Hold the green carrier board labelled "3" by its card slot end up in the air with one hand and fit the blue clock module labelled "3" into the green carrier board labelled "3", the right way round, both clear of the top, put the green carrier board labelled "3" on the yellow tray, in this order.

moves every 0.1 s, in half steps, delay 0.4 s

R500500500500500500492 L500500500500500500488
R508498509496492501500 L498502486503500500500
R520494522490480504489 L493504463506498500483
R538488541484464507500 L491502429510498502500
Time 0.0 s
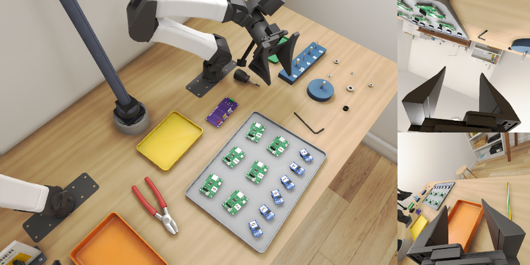C559 R441668258594534502493525403075 L557673392548534419581519555075

R557484561478448509493 L494502396514494503488
R570482575476436512500 L499502375517486506500
R576484585474428513500 L507500367520476506500
R579484590473426515500 L518498361520466506500
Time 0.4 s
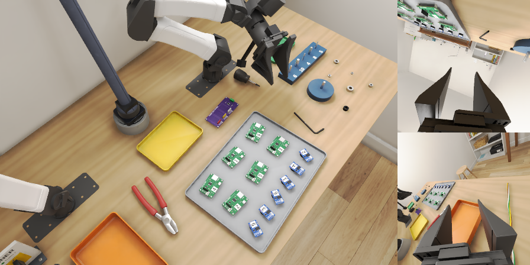C559 R443667259594534505497523403059 L555673388544535417584517552051

R580482592473426515500 L525490357518462502500
R576482590473428515500 L531472348514460495500
R573484587473428515500 L527468341513464493500
R569490583475430515500 L514470339514466495500
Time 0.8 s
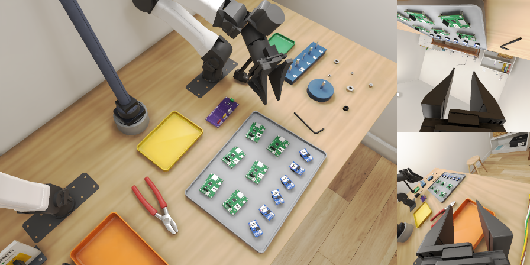C559 R453665269588539527523514404052 L547678370532548419587518545039

R570500577477430516500 L504476340518470499500
R571504576480430516500 L495480343521474502500
R572508575481428518500 L488488344525480504500
R572510575480428519500 L482506355534482507500
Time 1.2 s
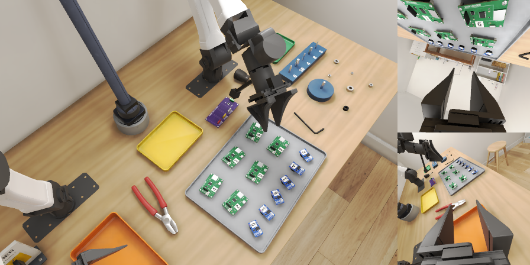C559 R465663281574547549552506415052 L547677350537558428584512553039

R571508573477428519500 L478528368545484510500
R561504569478434518500 L478550395548486513500
R546502558481444515500 L480566429545488513500
R527504543487458515500 L487566468538490511500
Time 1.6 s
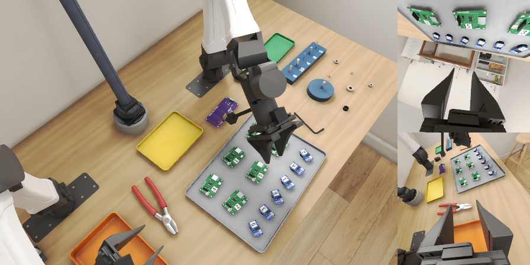C559 R476663291554555564576501435052 L546673327541563434581508559039

R509506527
L494538514
hold
L497506503
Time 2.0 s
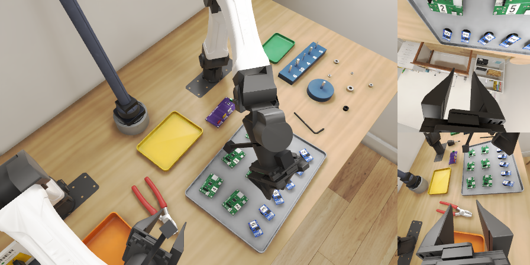C559 R485662300533563570591499458052 L544677310540574445578503562039

R496504501500496506500
R496502501 L499502496
hold
hold
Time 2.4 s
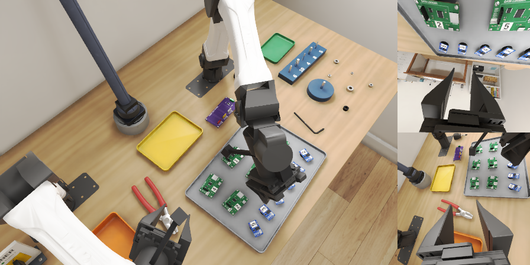C559 R485663301528566570593500463052 L543682312539579452577500564039

hold
L495526494503496497500
L493550493
L490570493504496496500
L489586491
L490594495504496496500
L492592497503494494500
L495578494
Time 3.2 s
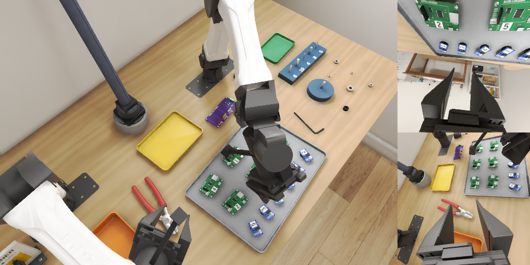C559 R485663301528566570593500463052 L543683312540579453577499564039

L497560491
L499544490
hold
hold
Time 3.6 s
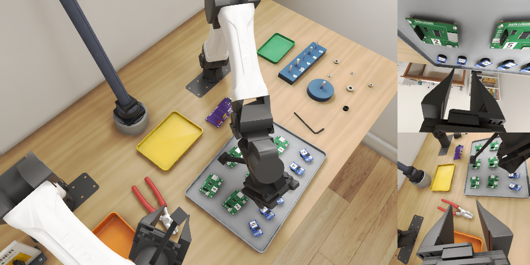C559 R485663301528566570593500463052 L541693312541580456576497565039

L500520497499496499495
hold
hold
hold
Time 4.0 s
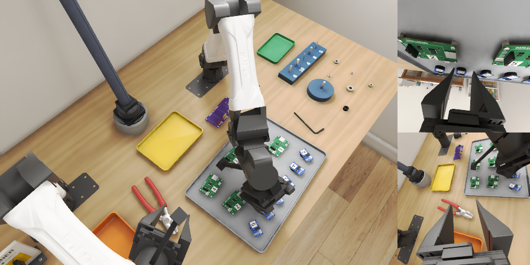C559 R485663301528566570593500463052 L541697311543579455576496565039

L497522506503498500479
hold
hold
hold
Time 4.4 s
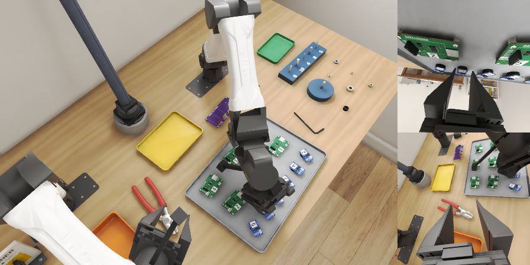C559 R485663301528566570593500463052 L542697310543578454575497566034

hold
L496522504503498500490
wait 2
R500498508500498500500 L489476502500506500500
R502494514500500494500 L480436502496514501500
R502494520 L457410510492532500500
R503496524 L433390519487550501500
R505494528 L404376526483564499500
R509490527499500493500 L380390538483574499500
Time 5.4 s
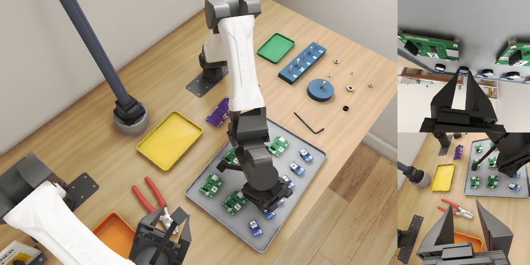C559 R485663301528566570593500463052 L542697310543578454575497566021

R509490527 L361416548487580498500
R509492527 L350438553490582498500
R508494526 L343446551490584498500
R508494526 L344446547487582498500
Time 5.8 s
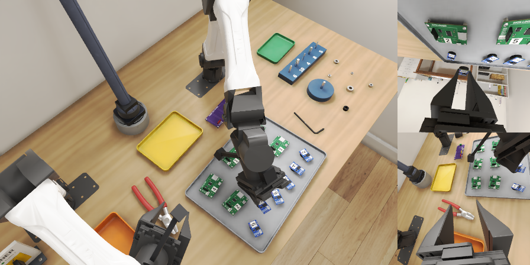C559 R485663304527566570593500464052 L534682312534574441586501551021

R508494526 L349448540486582497500
R508492526 L357452535485580498500
R508494526502500496500 L375452521483580497500
R506494524 L396454509482578498500
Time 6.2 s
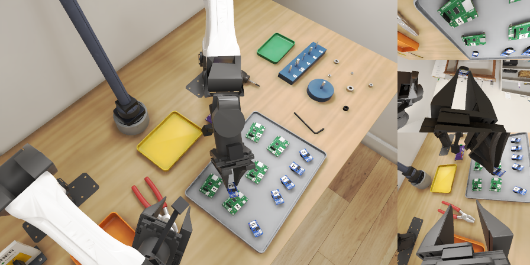C559 R486664307527566570593499464052 L514674318512571430598502519021

R506494521 L429468495485568498500
R506494519 L457486486487556498500
L475492482490542498500
hold
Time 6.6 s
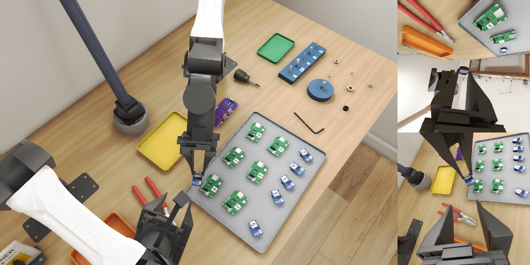C559 R487664309527566570593499464052 L497668321489567427599502487021

R504490510
hold
hold
hold
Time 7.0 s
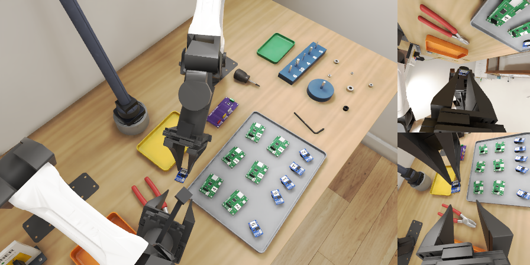C559 R487664311527566570593499464052 L492667322475565429594501467021

hold
hold
hold
R491490525498504489500
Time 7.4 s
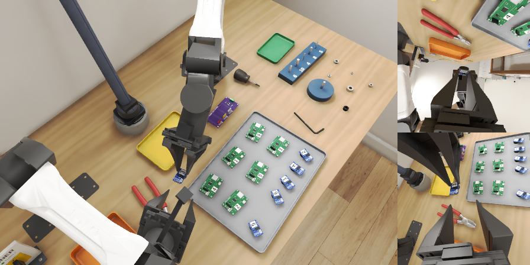C559 R487664311527566570593499464052 L492668322472566430593501464021

R483490540494506481500
R484492559491510476500
R493496569488510470500
R511502558487512471500
R523510542485512475500
R527510524
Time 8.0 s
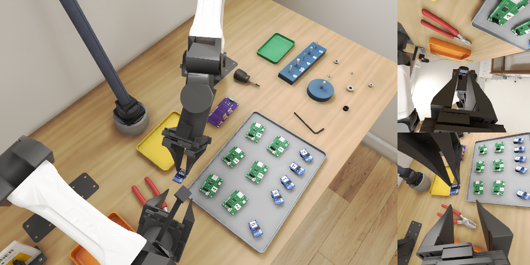C559 R486664313529566569593497463052 L492668322472566430593500463021

hold
hold
R511500498496506496490
hold
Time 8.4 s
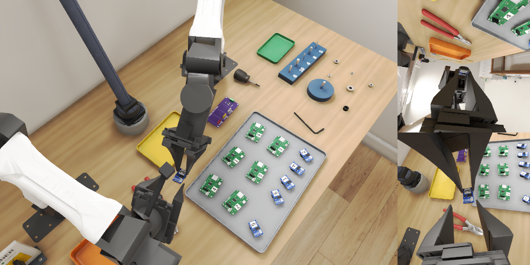C559 R484665322537567564591487462052 L492668322472566430593500463021

hold
hold
R497502503497500500500
hold
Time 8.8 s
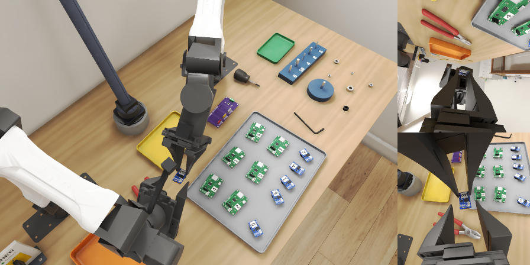C559 R487665322542566562589482459042 L492668322472565430593500463021

R496502504497500500470
hold
hold
hold
hold
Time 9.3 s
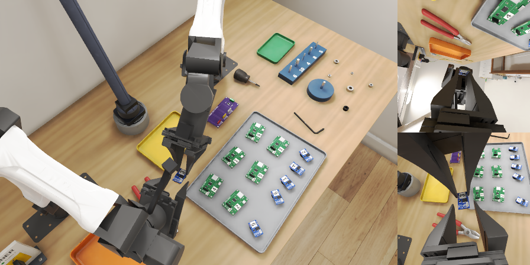C559 R487665322542566562589482459040 L492668322472565430593500463021

hold
L500500500500500500500
hold
hold
hold
L500500500500500500515
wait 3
L507496504497500500512
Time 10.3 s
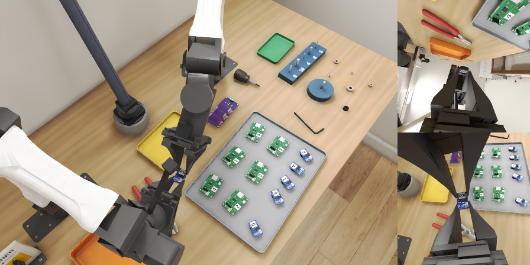C559 R487665322542566562589482458021 L491668322472566430593501463028

L522490521
L544484544500502500506
L574484573503506497500
L600484595507512496505
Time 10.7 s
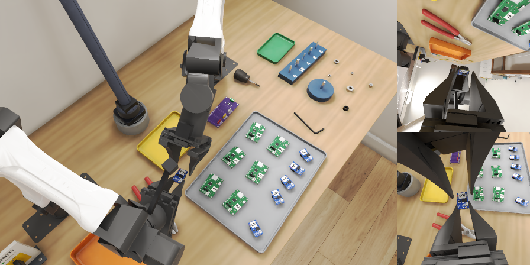C559 R487665322542566562589482458021 L491668322472566430593501463048

L614494604512518492500
L618510606519524491500
L617530604523528489500
L614544602526532492500
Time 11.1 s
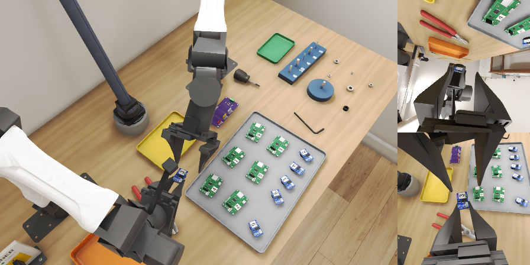C559 R487665322542566562589482458021 L499665326473564428593500464059

L611548599526534492500
L613546594523534495500
L616546586520534495500
L622544578519536494500
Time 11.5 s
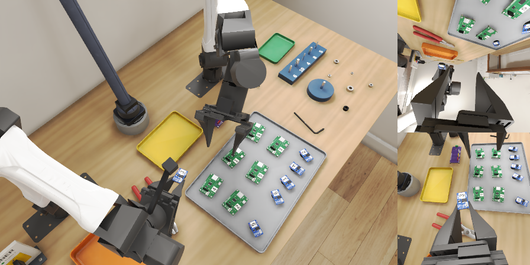C559 R487665322542566562589482458021 L518666337474570433592497462059

L629546574519536491500
L631552572519538488500
L628562572520540487500
L618568568520540487500
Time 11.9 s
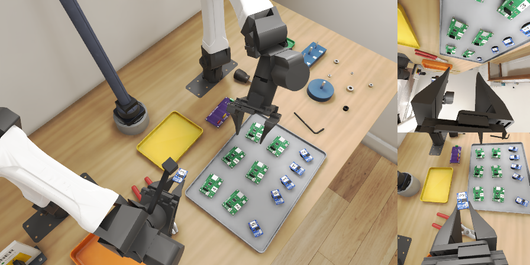C559 R487665322542566562589482458021 L535672348472577443589499455059

L594564551518540484500
L572552534515536481500
L547534519
hold
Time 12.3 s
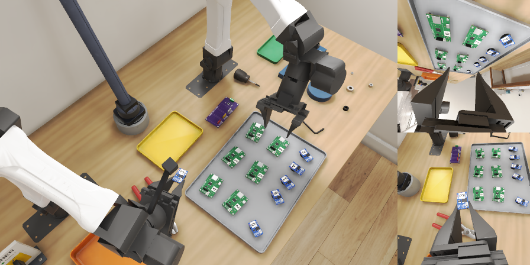C559 R487665322542566562589482458021 L553680357470583453584500446059

hold
hold
hold
hold
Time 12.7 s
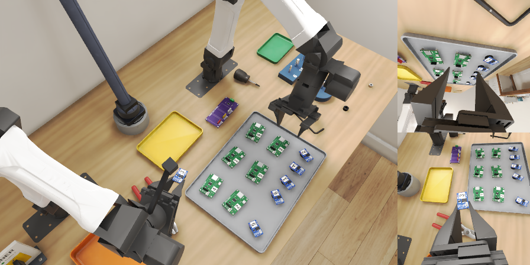C559 R487665322542566562589482458021 L560687362469587462577499436059

hold
hold
hold
L487520495506502503500
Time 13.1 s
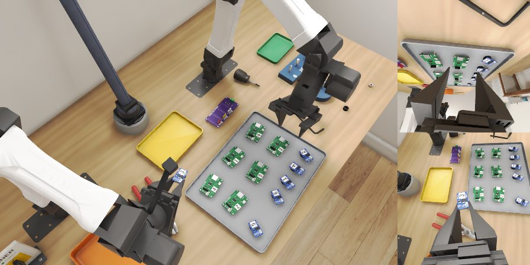C559 R487665322542566562589482458021 L561687362470588463575498434059

L471538492510502507500
L461554490514502509500
L458566490515502510500
L463574493515500510500
L476572498515498508500
L489562497511498506500
L496554498508498503500
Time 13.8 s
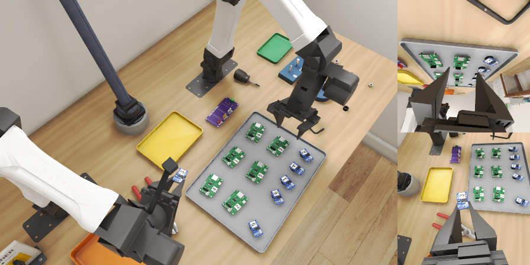C559 R487665322542566562589482458021 L558690360467588465574501432059

L499542499507498502500
hold
L499526501506498500491
hold
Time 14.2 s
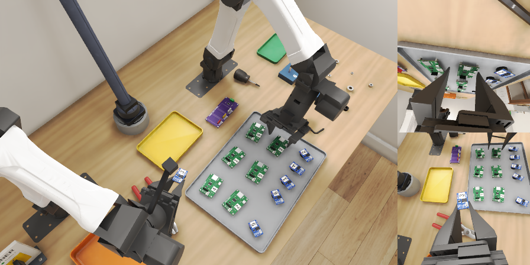C559 R487665322542566562589482458021 L555697360463588470573507432059

hold
hold
L494524505507500502479
hold
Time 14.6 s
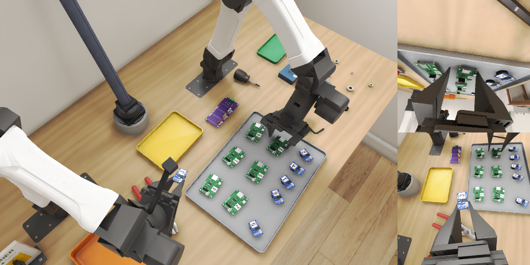C559 R487665322542566562589482458021 L555698359464588469574507433050

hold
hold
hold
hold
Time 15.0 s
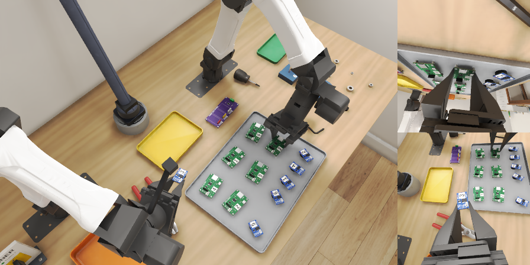C559 R487665322542566562589482459021 L555698359464588469574507433039

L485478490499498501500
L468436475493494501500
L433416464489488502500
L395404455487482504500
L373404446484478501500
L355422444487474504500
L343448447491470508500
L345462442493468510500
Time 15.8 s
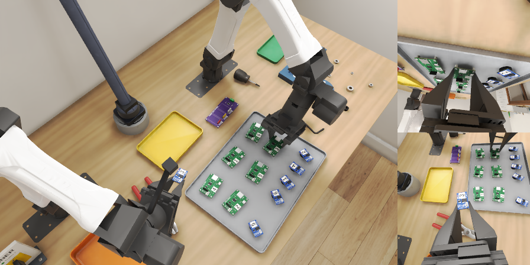C559 R487665322542566562589482459021 L551693356465588467575505434040

L358460436491464508500
L369456428488462505500
L373458414487462504500
L375464401487462504500
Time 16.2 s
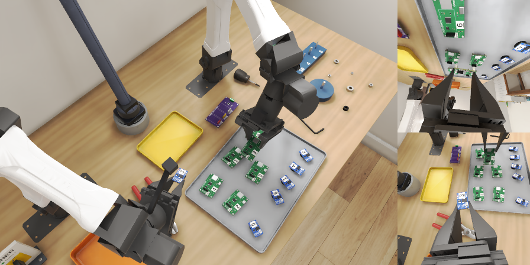C559 R487665322542566562589482459021 L530683349465585461577502437039

L374466391484460504500
L380462380480458505500
L398462382480458505500
L423466400480460505500
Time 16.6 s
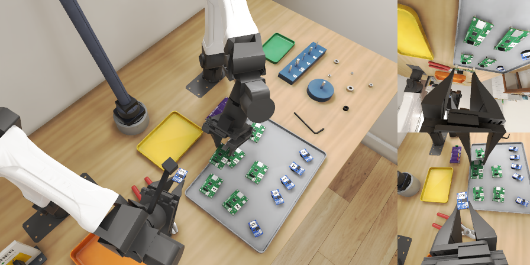C559 R487665322542566562589482459021 L511679341467583456582503443039

L453472423483466505500
hold
hold
L498488472
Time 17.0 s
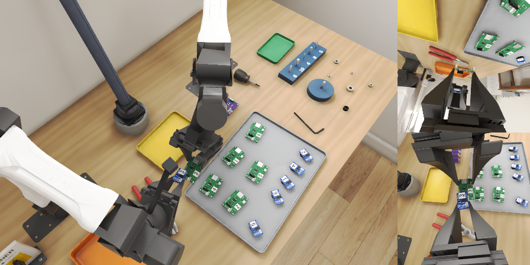C559 R487665322542566562589482459021 L495675329471580448588501453039

hold
hold
hold
hold
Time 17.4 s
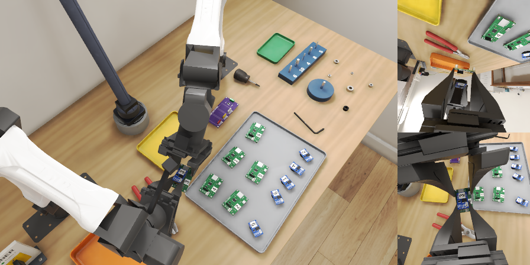C559 R487665322542566562589482459021 L493674325475578443592501461039

hold
L511496500493502501500
L529500525494506503500
L556504554496512504500
L581508586498518504500
L598502600498520504500
L601496597496524504500
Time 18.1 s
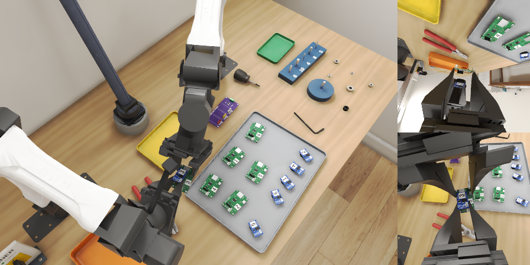C559 R487665322542566562589482459021 L493674325476578442593501463039

L597498595498528504500
L597504592500530506500
L599510583501530507500
L602514574501530507500
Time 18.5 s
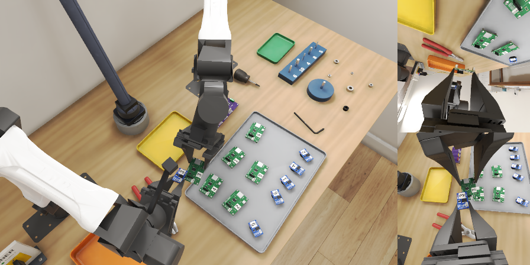C559 R487665322542566562589482459021 L504675333475577442592501461039

L602518569501530507500
L601522564500532508500
L603526554500532508500
L609524543496534507500
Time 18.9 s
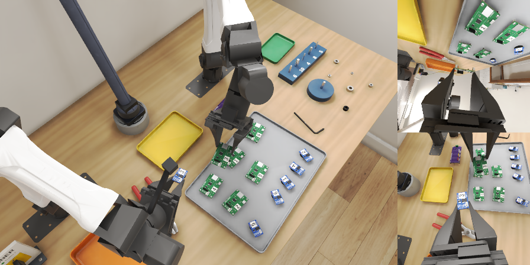C559 R487665322542566562589482459021 L521675342471577442590501457039

L612524538493534507500
L611532536490536507500
L599554533490536507500
L580576530491536508500
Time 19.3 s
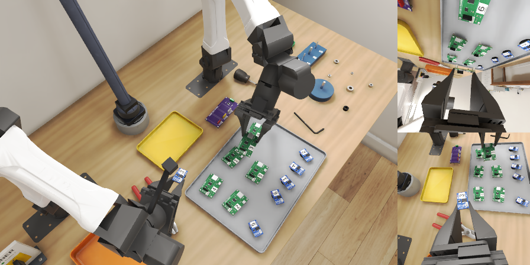C559 R487665322542566562589482459021 L536679351466577446587505451039

L547582524493532507500
L521580516
L505562506
L500544497
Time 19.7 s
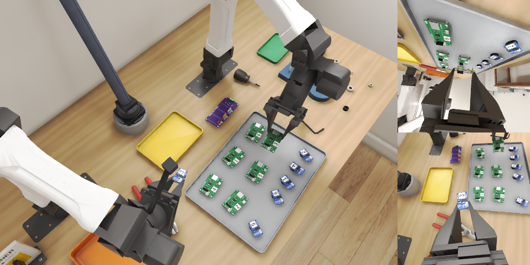C559 R487665322542566562589482459021 L553684356459576449582506443039

L496538496
L494540497
L496542498
L497544500
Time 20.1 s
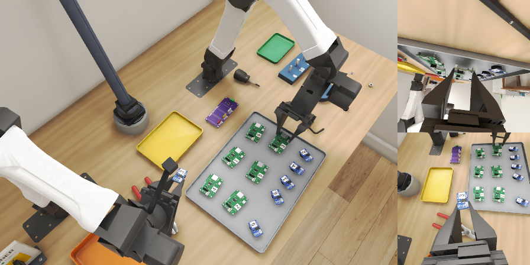C559 R487665322542566562589482459021 L557694360452575453576508435039

hold
hold
hold
hold
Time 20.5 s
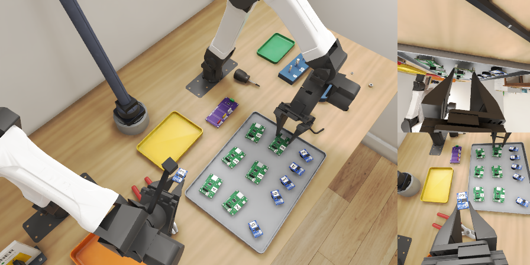C559 R487665322542566562589482459021 L557695359452573451575506434039

hold
hold
hold
hold
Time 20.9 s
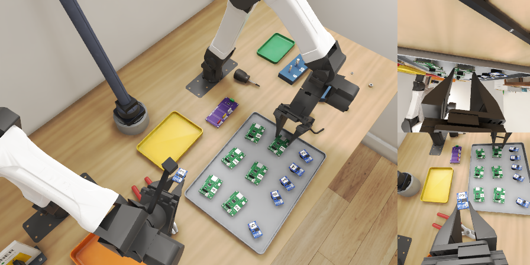C559 R487665322542566562589482459021 L557696358451572450575505434039

hold
L504518502503504497513
L506500497500504494511
L502472493
L488438487499500496500
L463410477496496496500
L436388470490488495496
L406382464490482495500
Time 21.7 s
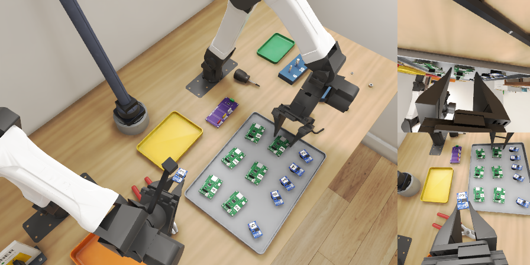C559 R487665322542566562589482459021 L557696358452572451575505434050

L382394462489476500500
L361422463493474507500
L356446457494472511500
L359458448495470510500
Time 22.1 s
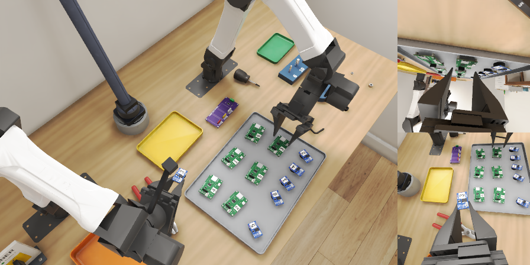C559 R487665322542566562589482459021 L554688356454573449575502434046

L365464440493468507500
L371468435493464504500
L377470426493462504500
L383472415493460504500
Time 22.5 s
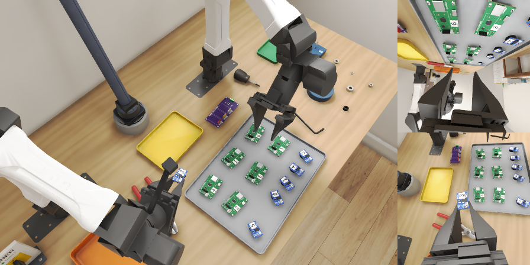C559 R487665322542566562589482459021 L535676351456570444578498437046

L390474403493458504500
L395474396490458504500
L399476392490458504500
L417476394
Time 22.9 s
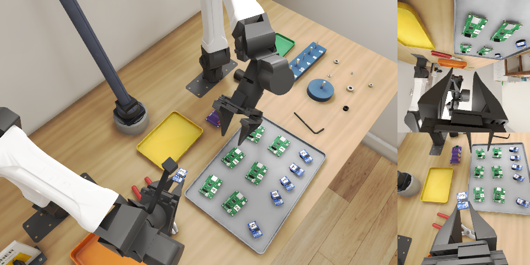C559 R487665322542566562589482459021 L515672344458568440581499442046

L437468400
L463464419
L484470441
hold
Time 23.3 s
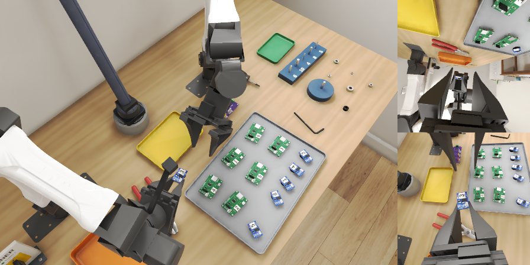C559 R487665322542566562589482459021 L500671336463568436586499449046

hold
hold
hold
hold
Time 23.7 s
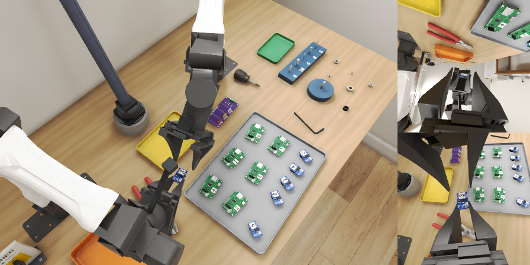C559 R487665322542566562589482459021 L492669326469566431591498458046

hold
hold
L491490473494498503495
L486492464494498503490
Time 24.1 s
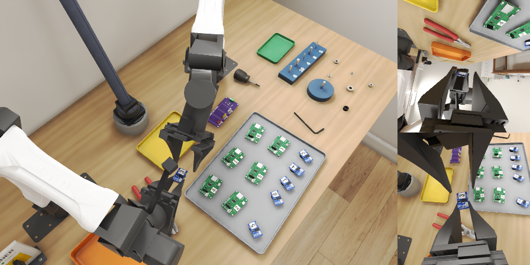C559 R487665322542566562589482459021 L493669325471566431592498460046

L483492458
L482492457
hold
hold
hold
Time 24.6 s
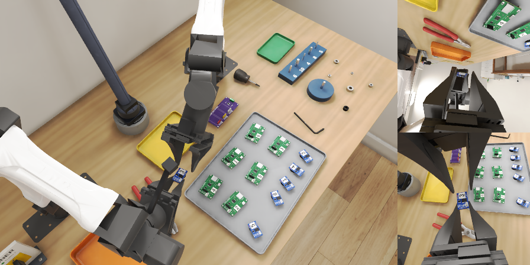C559 R487665322542566562589482459021 L492670324471566431592499460036

L494484479493498501496
hold
L494486481494498503477
hold
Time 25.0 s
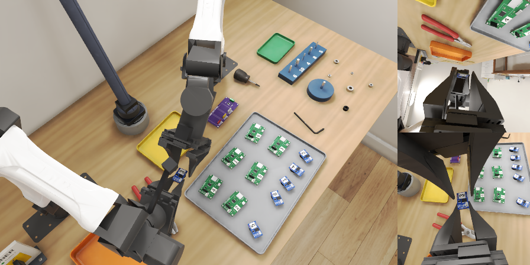C559 R487665322542566562589482459021 L491670322471566431592499460036

hold
hold
hold
hold
R497502503497500500513
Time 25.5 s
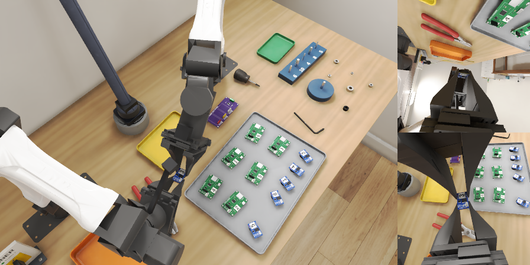C559 R487665322542566562589482459021 L491670322471566430592499460021

hold
hold
hold
R496494504
R494478505
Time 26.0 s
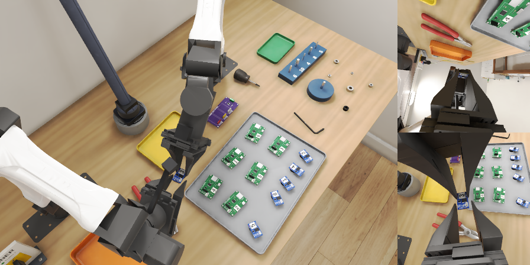C559 R487665322542566562589482459034 L491670322471566430592499460021

R493470507
R494466508
R496468507
hold
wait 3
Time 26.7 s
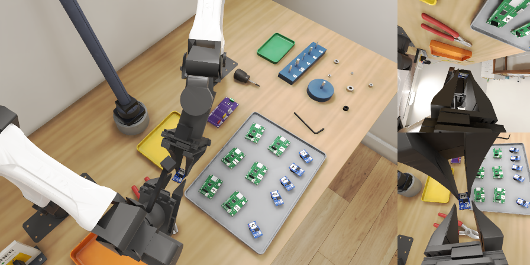C559 R486664322542566562589482459034 L491670322471566430592499460021

R503486500
hold
hold
hold
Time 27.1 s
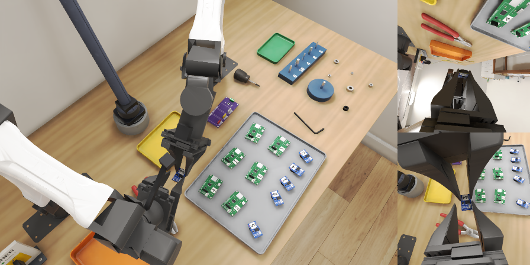C559 R486662323541567562589483459034 L491670322471566430592499460021

hold
R512488492500502494500
R516490485503502492497
R516490485
R517490486503500492480
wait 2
R510490493
hold
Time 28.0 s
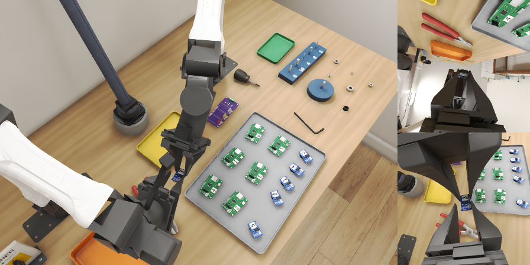C559 R486662322543566562589482458021 L490670322470565431592500460021

hold
L496486481493498501515
hold
hold
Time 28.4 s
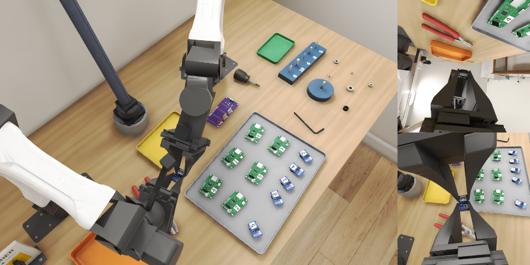C559 R487663322543566562589481459021 L490670322470566431592500461021

hold
L507490496494500500512
L528496521
L558504550497502497505
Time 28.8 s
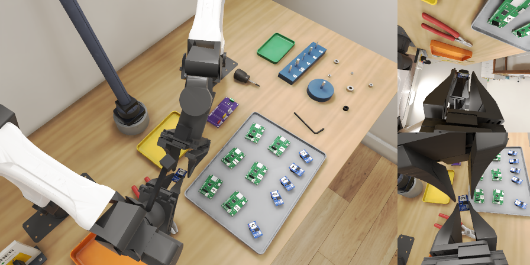C559 R487662322543566562589481458021 L490670322470565430592499461036

L591514582504508496500
L621520600512514492506
L635520598515520489500
L637530597520528489500
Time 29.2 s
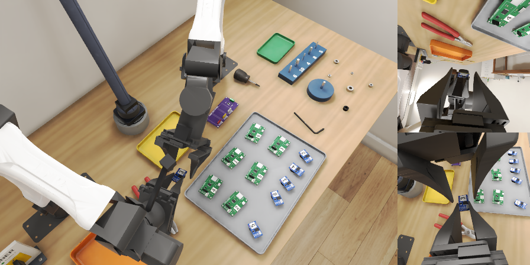C559 R487662322543565562589481458021 L492670322471565430592499461053

L637544599527532491500
L634556599530536494500
L631560596531538495500
L630556587531540498500
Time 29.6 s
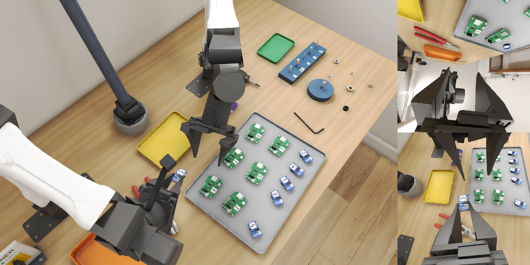C559 R487662322543565562589481458021 L511670332474568431592496462059

L633546581526540498500
L635542580524542497500
L633546581526544492500
L612552573527544491500
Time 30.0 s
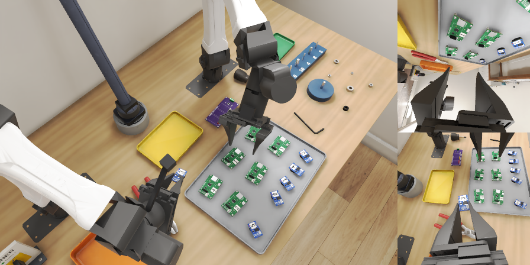C559 R487662322543565562589481458021 L531678344472577443589499455059

L580556559527544494500
L549550547524538494500
hold
hold
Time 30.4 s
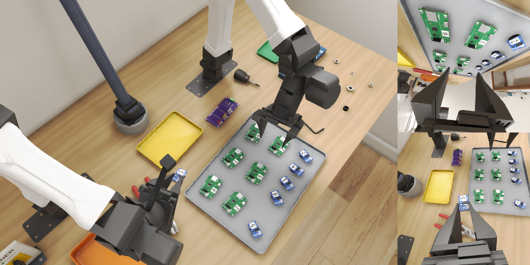C559 R487662322543565562589481458021 L551684353468584455584502445059

L510506510
hold
hold
hold
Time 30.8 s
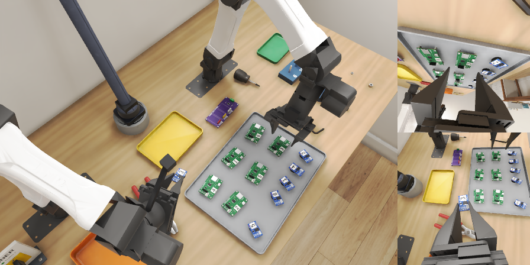C559 R487662322543565562589481458021 L556690358464588468576507435059

hold
hold
hold
L507522504504498499500
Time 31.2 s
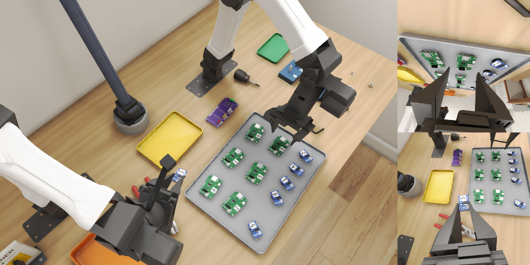C559 R487662322543565562589481458021 L556690358464588469574507433059

L508542509504494499500
L507560510
L507572510
L505570512506492500500
L508556506
L511538500
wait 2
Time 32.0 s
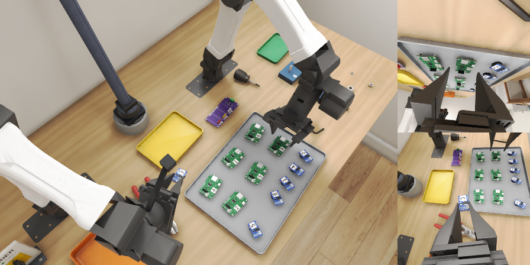C559 R487662322543565562589481458021 L556695359464588470574507434059

L511528500502498496491
hold
hold
hold
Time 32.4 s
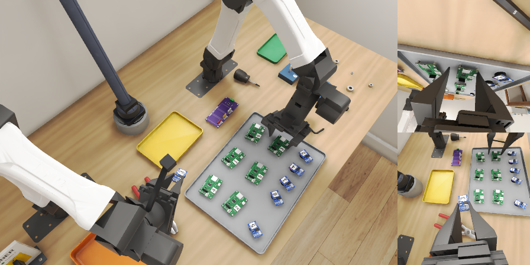C559 R487662322543565562589481458021 L556698360464588470575508435059

L505528506504498499480
hold
L505528506504498499500
hold
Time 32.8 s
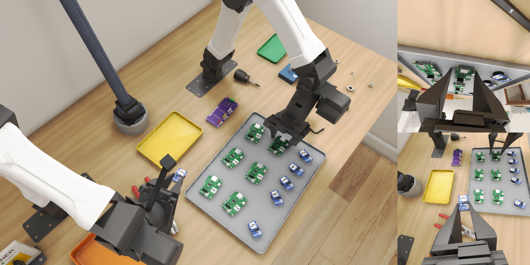C559 R487662322543565562589481458021 L556698359465588469576507435050

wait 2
L490482490499498499500
L473442474494496497500
L439422458489492497500
L404410444485486498500
L376406438482482498500
L359424440483476502500
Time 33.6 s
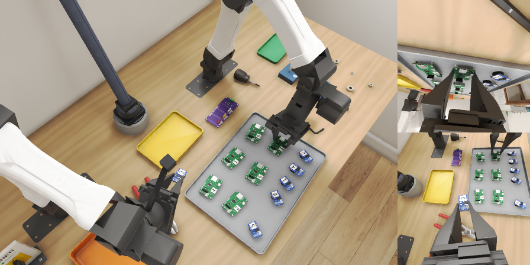C559 R487662322543565562589481458021 L556698359465588469576507435039

L346450444488472508500
L345464442491470511500
L351468431490470510500
L358468422487468507500
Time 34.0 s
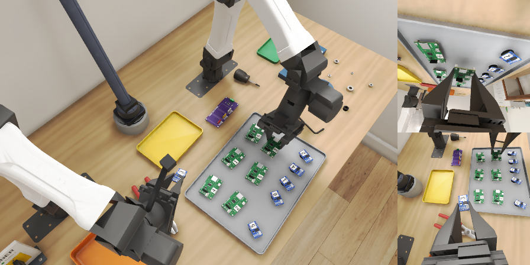C559 R487662322543565562589481458021 L546687351469587462576499435039

L362470408486466505500
L362474399484466507500
L362474396484464507500
L368474394481462506500
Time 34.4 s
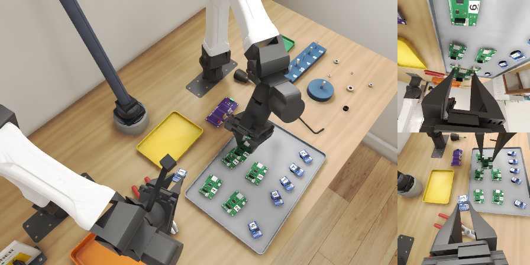C559 R487662322543565562589481458021 L524682345467584458579501439039

L390472397481462506500
L417468405480464505500
L449470425483468505500
hold
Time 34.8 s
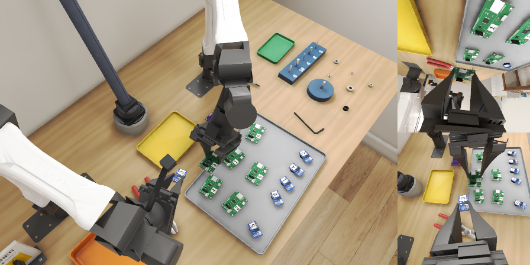C559 R487662322543565562589481458021 L504680335468582452583500445039

L493484460489482502500
hold
hold
hold
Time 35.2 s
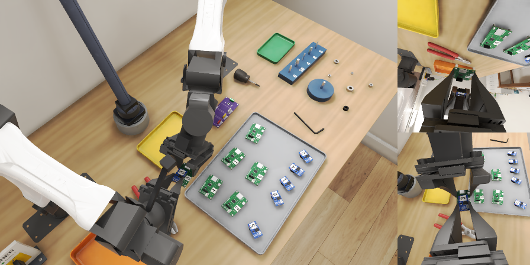C559 R487662322543565562589481458021 L492677326472579445589499454039

L498494483
hold
hold
hold
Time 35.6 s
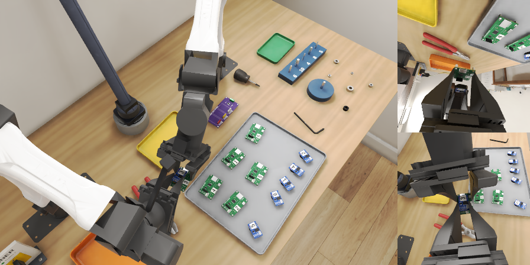C559 R487662322543565562589481458021 L492677324475577442591499459039

R503500509504500496500
R496506520504498496500
R495510524
R492514524
R494508520504498499500
R498498515
hold
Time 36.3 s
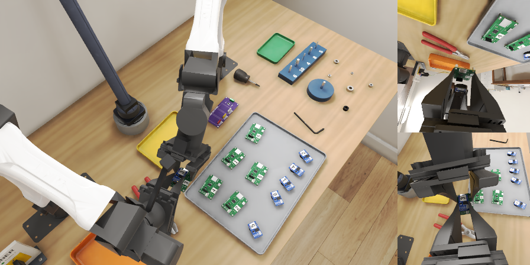C559 R487662322544565562589480458021 L492676323475577441591499459039

hold
hold
hold
hold
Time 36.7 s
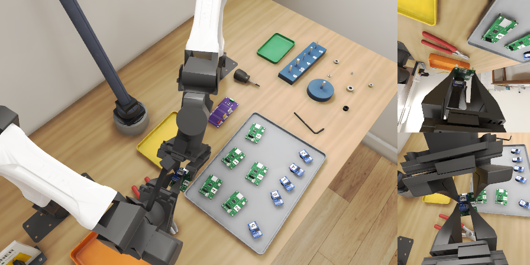C559 R486665324542565563589482459021 L492676323475577441591499459039

hold
hold
R497488508507500496500 L498496486
R498486510 L500496489497498500500
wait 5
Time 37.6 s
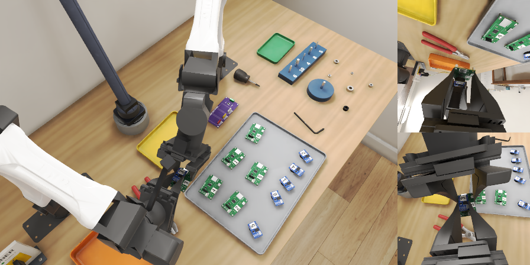C559 R487664324543564563589481459021 L492676323475577441591499459039

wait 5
R497494503500498497500 L502484493494500500500
R497500500499498499500 L502470493489500500500
R493516493493500504500 L499446482480500502500
R489536485488502511500 L497418467470498506500
R481554482484506523500 L503390451457498504500
R477574478479510533500 L505368435448498502500
R478584468471508530500 L490352433445502508500
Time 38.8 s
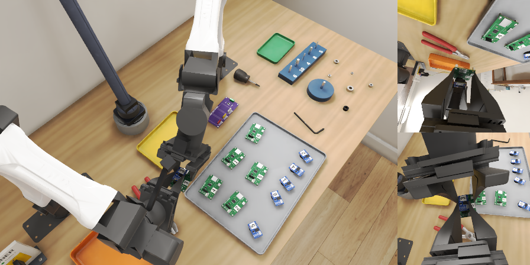C559 R487664324543564564589482458021 L492676323475577441591499459039

R480590458462508527500 L473342433442504514500
R476594462465508533500 L481340424439504511500
R471594466469512537500 L490338419435502506500
R476592465466508531500 L484340422439502511500
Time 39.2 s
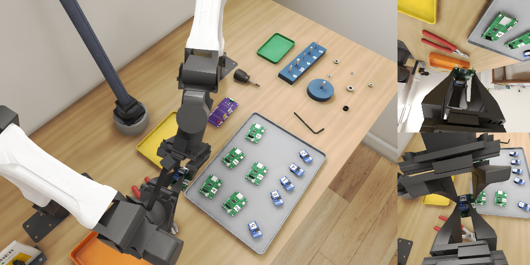C559 R486665324542564564589483458021 L492675323475576440592498460039

R480590461462506527500 L474344428440504515500
R477592464466508531500 L483342423439504511500
R471592469469510537500 L496340419436502505500
R474588469469510534500 L493346422439500508500
R478582471468506527500 L487358430444500511500
R484564477474504519500 L486382442454500510500
R489544485480502513500 L489410456466500507500
R495526491486500505500 L493434469474498505500
R497510497492500500500 L498454480484498504500
R497506497 L498458483
R497508497493500501500
L496458481484498504500
hold
L495454480
R493522493488500505500 L494442473479498506500
R489534488484500509500 L490426466471498508500
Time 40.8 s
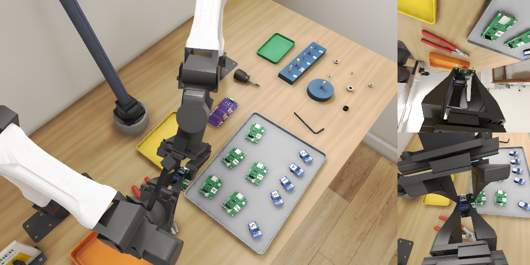C559 R486665324542564564589483458021 L492675323474576440591498459039

R491548476478506515500 L477402458463504510500
R490562466472510520500 L469380449454510513500
R476580468468506527500 L478354436444502514500
R464592470465500530500 L487332422436496513500
R473594465464506531500 L481330424436502513500
R482592460465510533500 L474334428437508512500
R474592464465506533500 L481334424436502513500
R467594471465502533500 L489332420436496513500
R476592465465506533500 L481334424437502512500
R484592460466512531500 L474338428437508512500
R483590461468510530500 L474344428440506512500
R481584468469506526500 L481352430443502512500
R485568475475504520500 L486378442453500511500
R491548484481502512500 L492406456464498509500
R495530491487500507500 L497430467476498506500
R497514497493498501500 L499450476484496504500
R496510498494498500500 L499454479
hold
L496454479484498504500
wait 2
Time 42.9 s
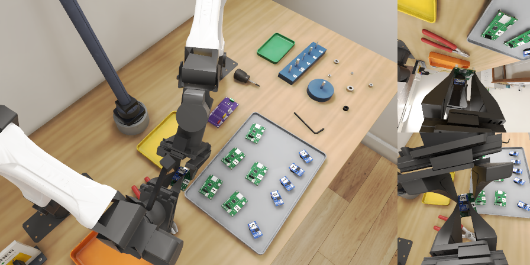C559 R486664324543564564589481459021 L492675323475576440591498460039

R497506500497500503500 L499474484491498503500
R499498501500500500512 L500490489497500500500
L500494492
hold
R499498501
R497496500
R492492488501500499500
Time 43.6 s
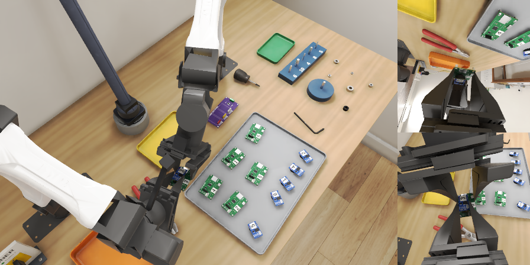C559 R487664324543564564589481459032 L492675323475576440591498460039

R485486475503500500503
R477480461
R475474447502500496500 L500490492
R478470453495494483500 L499478490494500503500
R480470467488484467503 L499466490494500505500
R482472484479474448500 L499456490491500508500
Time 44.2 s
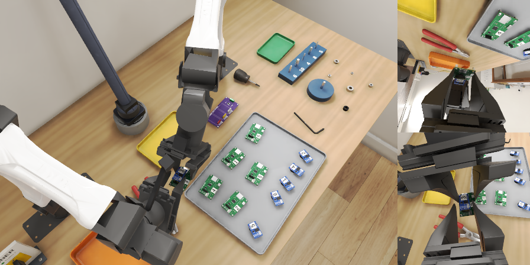C559 R485664322543564563589482458036 L492675323475576440591498459039

R488472492471464428500 L499446493491500511500
R492468494462458412500 L499440493491500514500
R494466497457454401500 L499438496491500514500
R493468498455452397500 L497438497491500514500
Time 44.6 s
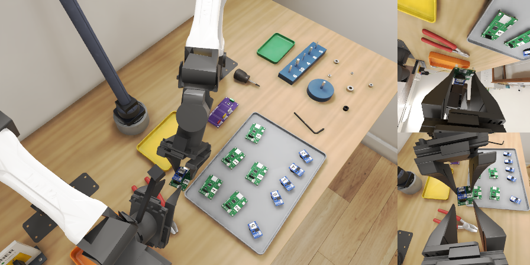C559 R482662316546563562588474460039 L492674323475576440591498459039

R494472500456452394500 L497442497492500515500
R494480500457450395500 L496446498494500514500
R496484501458450397500 L497448500494500514500
R500478506456446394500 L497448500494502514500
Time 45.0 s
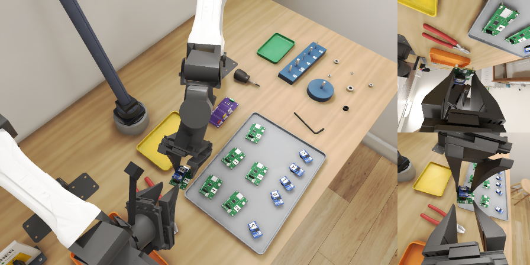C559 R482659315556555562579443480039 L492671322472574438591501459039

R504472510457446392500 L496448498494502514500
R507476510461450402500 L497452500
R511480509466458414500
R513482505475468433500 L497464500
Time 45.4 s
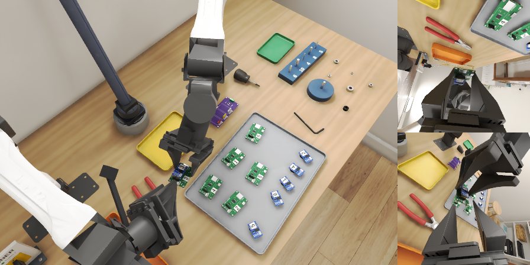C559 R481656315563542565552415505039 L492668322469572438591504459039

hold
R508488503
hold
hold
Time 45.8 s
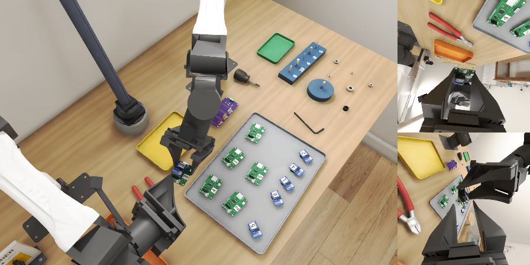C559 R482655316563530571517405525039 L492665322466571438591507458039

hold
hold
hold
hold
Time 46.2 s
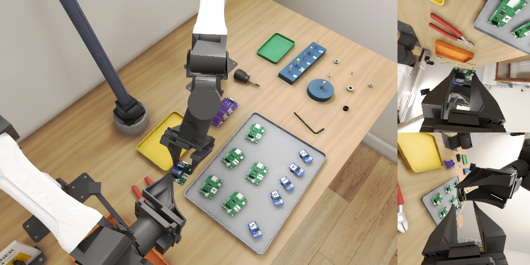C559 R482655316563526573506404529039 L492665323466571438590507458039

R512504513496504496500
R519516526494510497497
R522522532494512497500
R521520535494514497500
R525508518
hold
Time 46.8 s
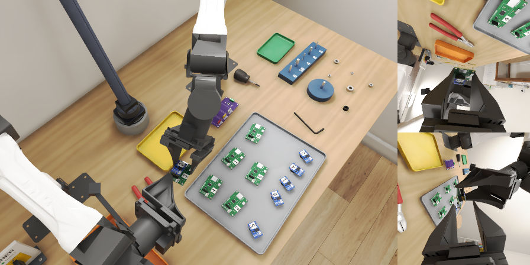C559 R482654316563526573505405530037 L492665323466571438590507458039

R520496498
hold
hold
hold
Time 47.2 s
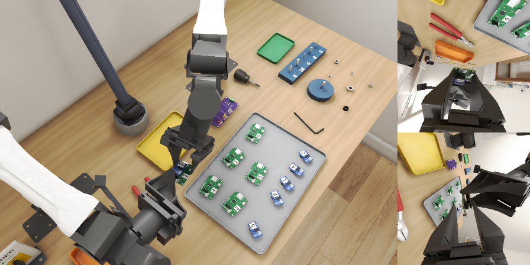C559 R483658322565527571506405530036 L492665323466571438590507458039

hold
hold
hold
R493498510500500503500
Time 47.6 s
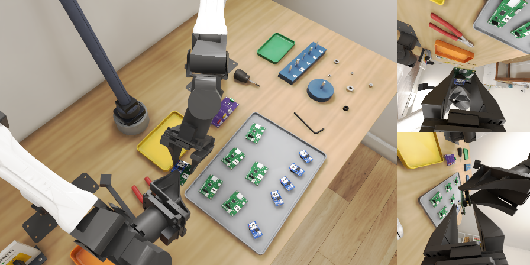C559 R485657321567526569505405531036 L492665323466571438590507458039

R488496514503500506494
R487496515
hold
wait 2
R491506508501502507500
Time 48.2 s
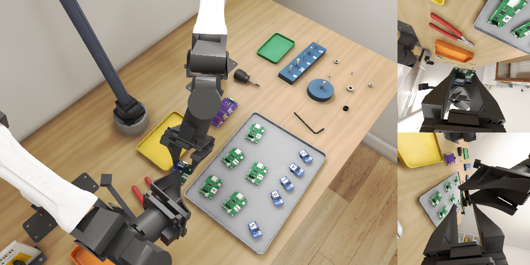C559 R485657321567526569505405531030 L492665323466571438590507458039

R491504508501502507482
hold
hold
hold
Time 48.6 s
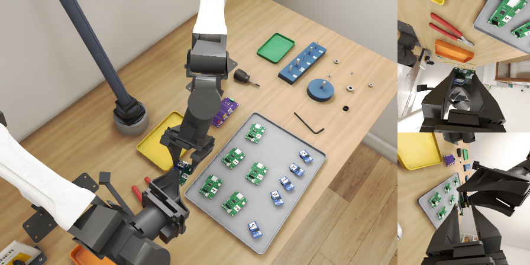C559 R485656322567526570505405531030 L492665323466571438590507458039

hold
hold
R494506505500502503524
hold
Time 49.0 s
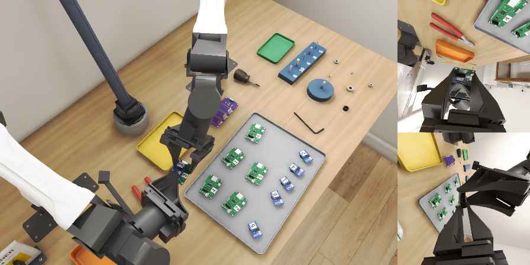C559 R485656322567526570506405530014 L492665323465571438590507458039

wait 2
R495496494
R492482471500500497500
R482472448
R470460427500500494503
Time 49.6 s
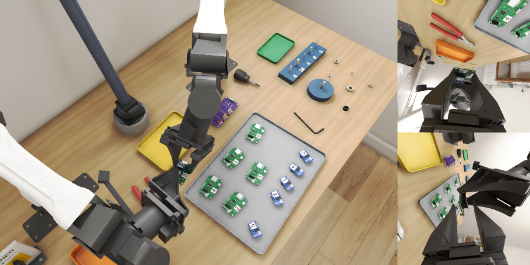C559 R484656322567526570507405530038 L492665323465571438590508458039

R458450414 L497476508496500501500
R442452417 L490484534499504499500
R433458434504494499500 L484492565500510494500
R434464452503492500500 L475502600505516490500
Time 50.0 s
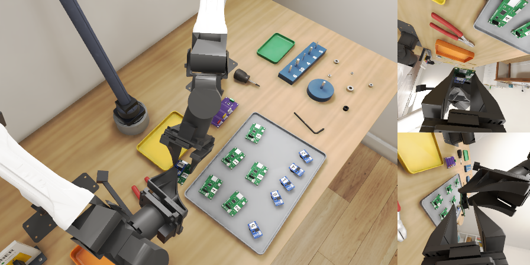C559 R483655319568527569508405530038 L492665323465571438590507458039

R443468474500492500500 L469520631509520486500
R458474490 L467534646515524484500
L469546649518526481500
L477552648518526478500
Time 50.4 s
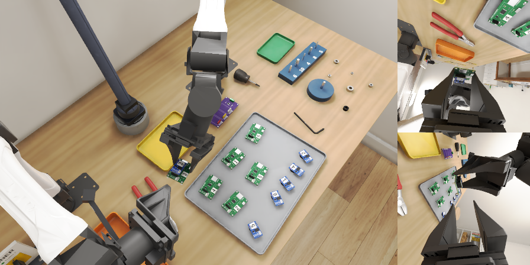C559 R481651305570528566507406532041 L491664324465570438590507457039

R493496498501496501500 L481562641518528478500
L483572628515530478500
L486592614516532477500
L490618597519532474500
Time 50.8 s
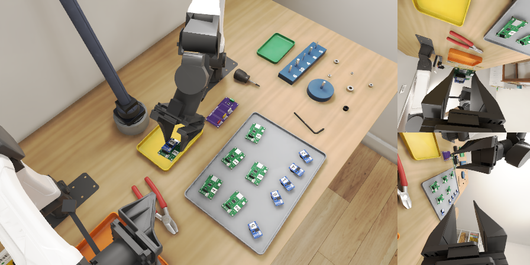C559 R474647302568527568505406533041 L485666341462574444585504447039

L493636578522534474500
L497642555519534474500
L499628528512528481500
L498600507503522486500
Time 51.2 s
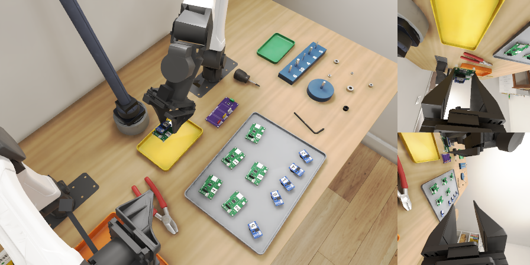C559 R474647302568527569504406533041 L481675358461580454577502437039

L497568494
L495542486
L492526483
hold
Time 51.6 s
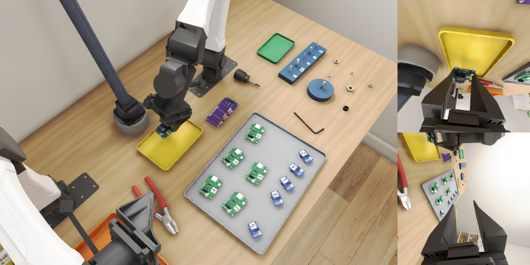C559 R474647302567527569504406533041 L481693368465589471569503427039

hold
hold
hold
R497496497
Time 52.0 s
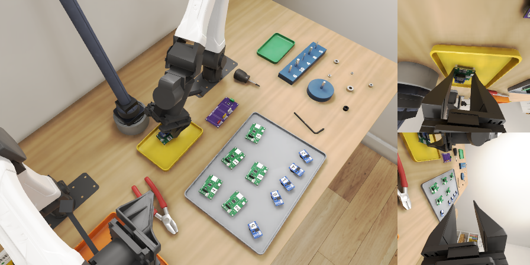C559 R474647302568527569504406533041 L480698367465589470566501425039

L504510502500502497515
L500490492494502500500
L500472489492502500517
L503454494493502501500
L508432500494500503500
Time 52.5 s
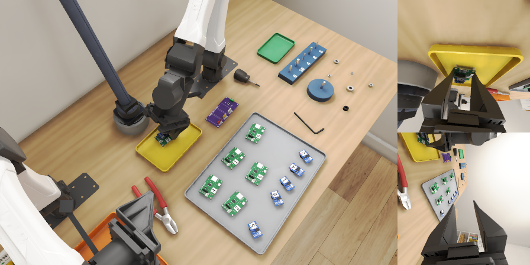C559 R474647302568527569504406533041 L480698366464588469566500425039

L518406508
L528392515496500501504
L536388527
L538402538
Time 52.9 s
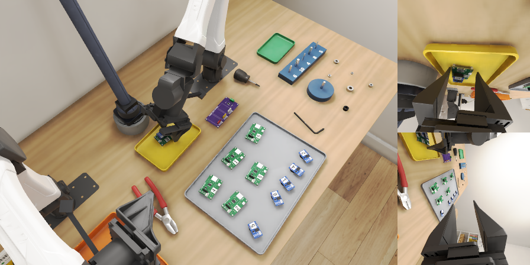C559 R474647302568527569504406533041 L480697366464588468566499425056

L534420545
L527444543509504497500
L520464536
hold
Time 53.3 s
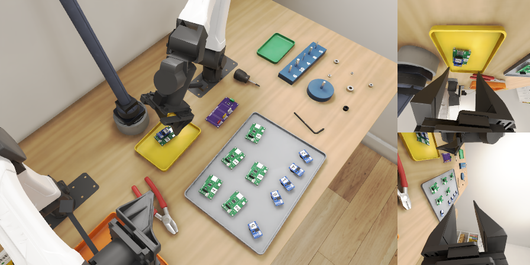C559 R474647302568527569504406533041 L482685365463585463567497426060

L508486517
hold
hold
hold
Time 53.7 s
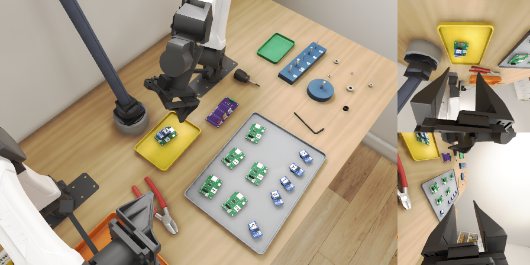C559 R474647302568527569504406533041 L486676369464586464567497425060

hold
hold
hold
hold
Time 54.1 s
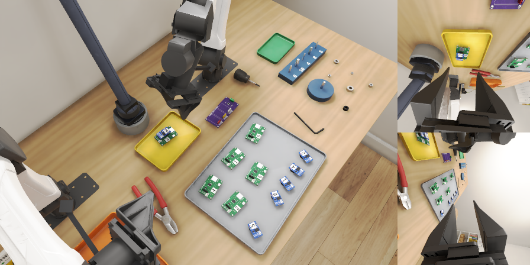C559 R474647302568527569504406533041 L487677371465587467566499425060

hold
hold
hold
hold
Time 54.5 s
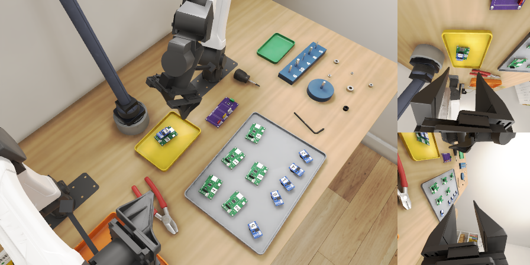C559 R474647302568527569504406533041 L487677371465588467566499425060

hold
hold
hold
hold
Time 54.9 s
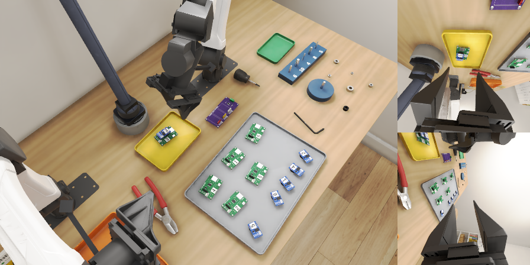C559 R474647302568527569504406533041 L487677371465588467566499425060

done
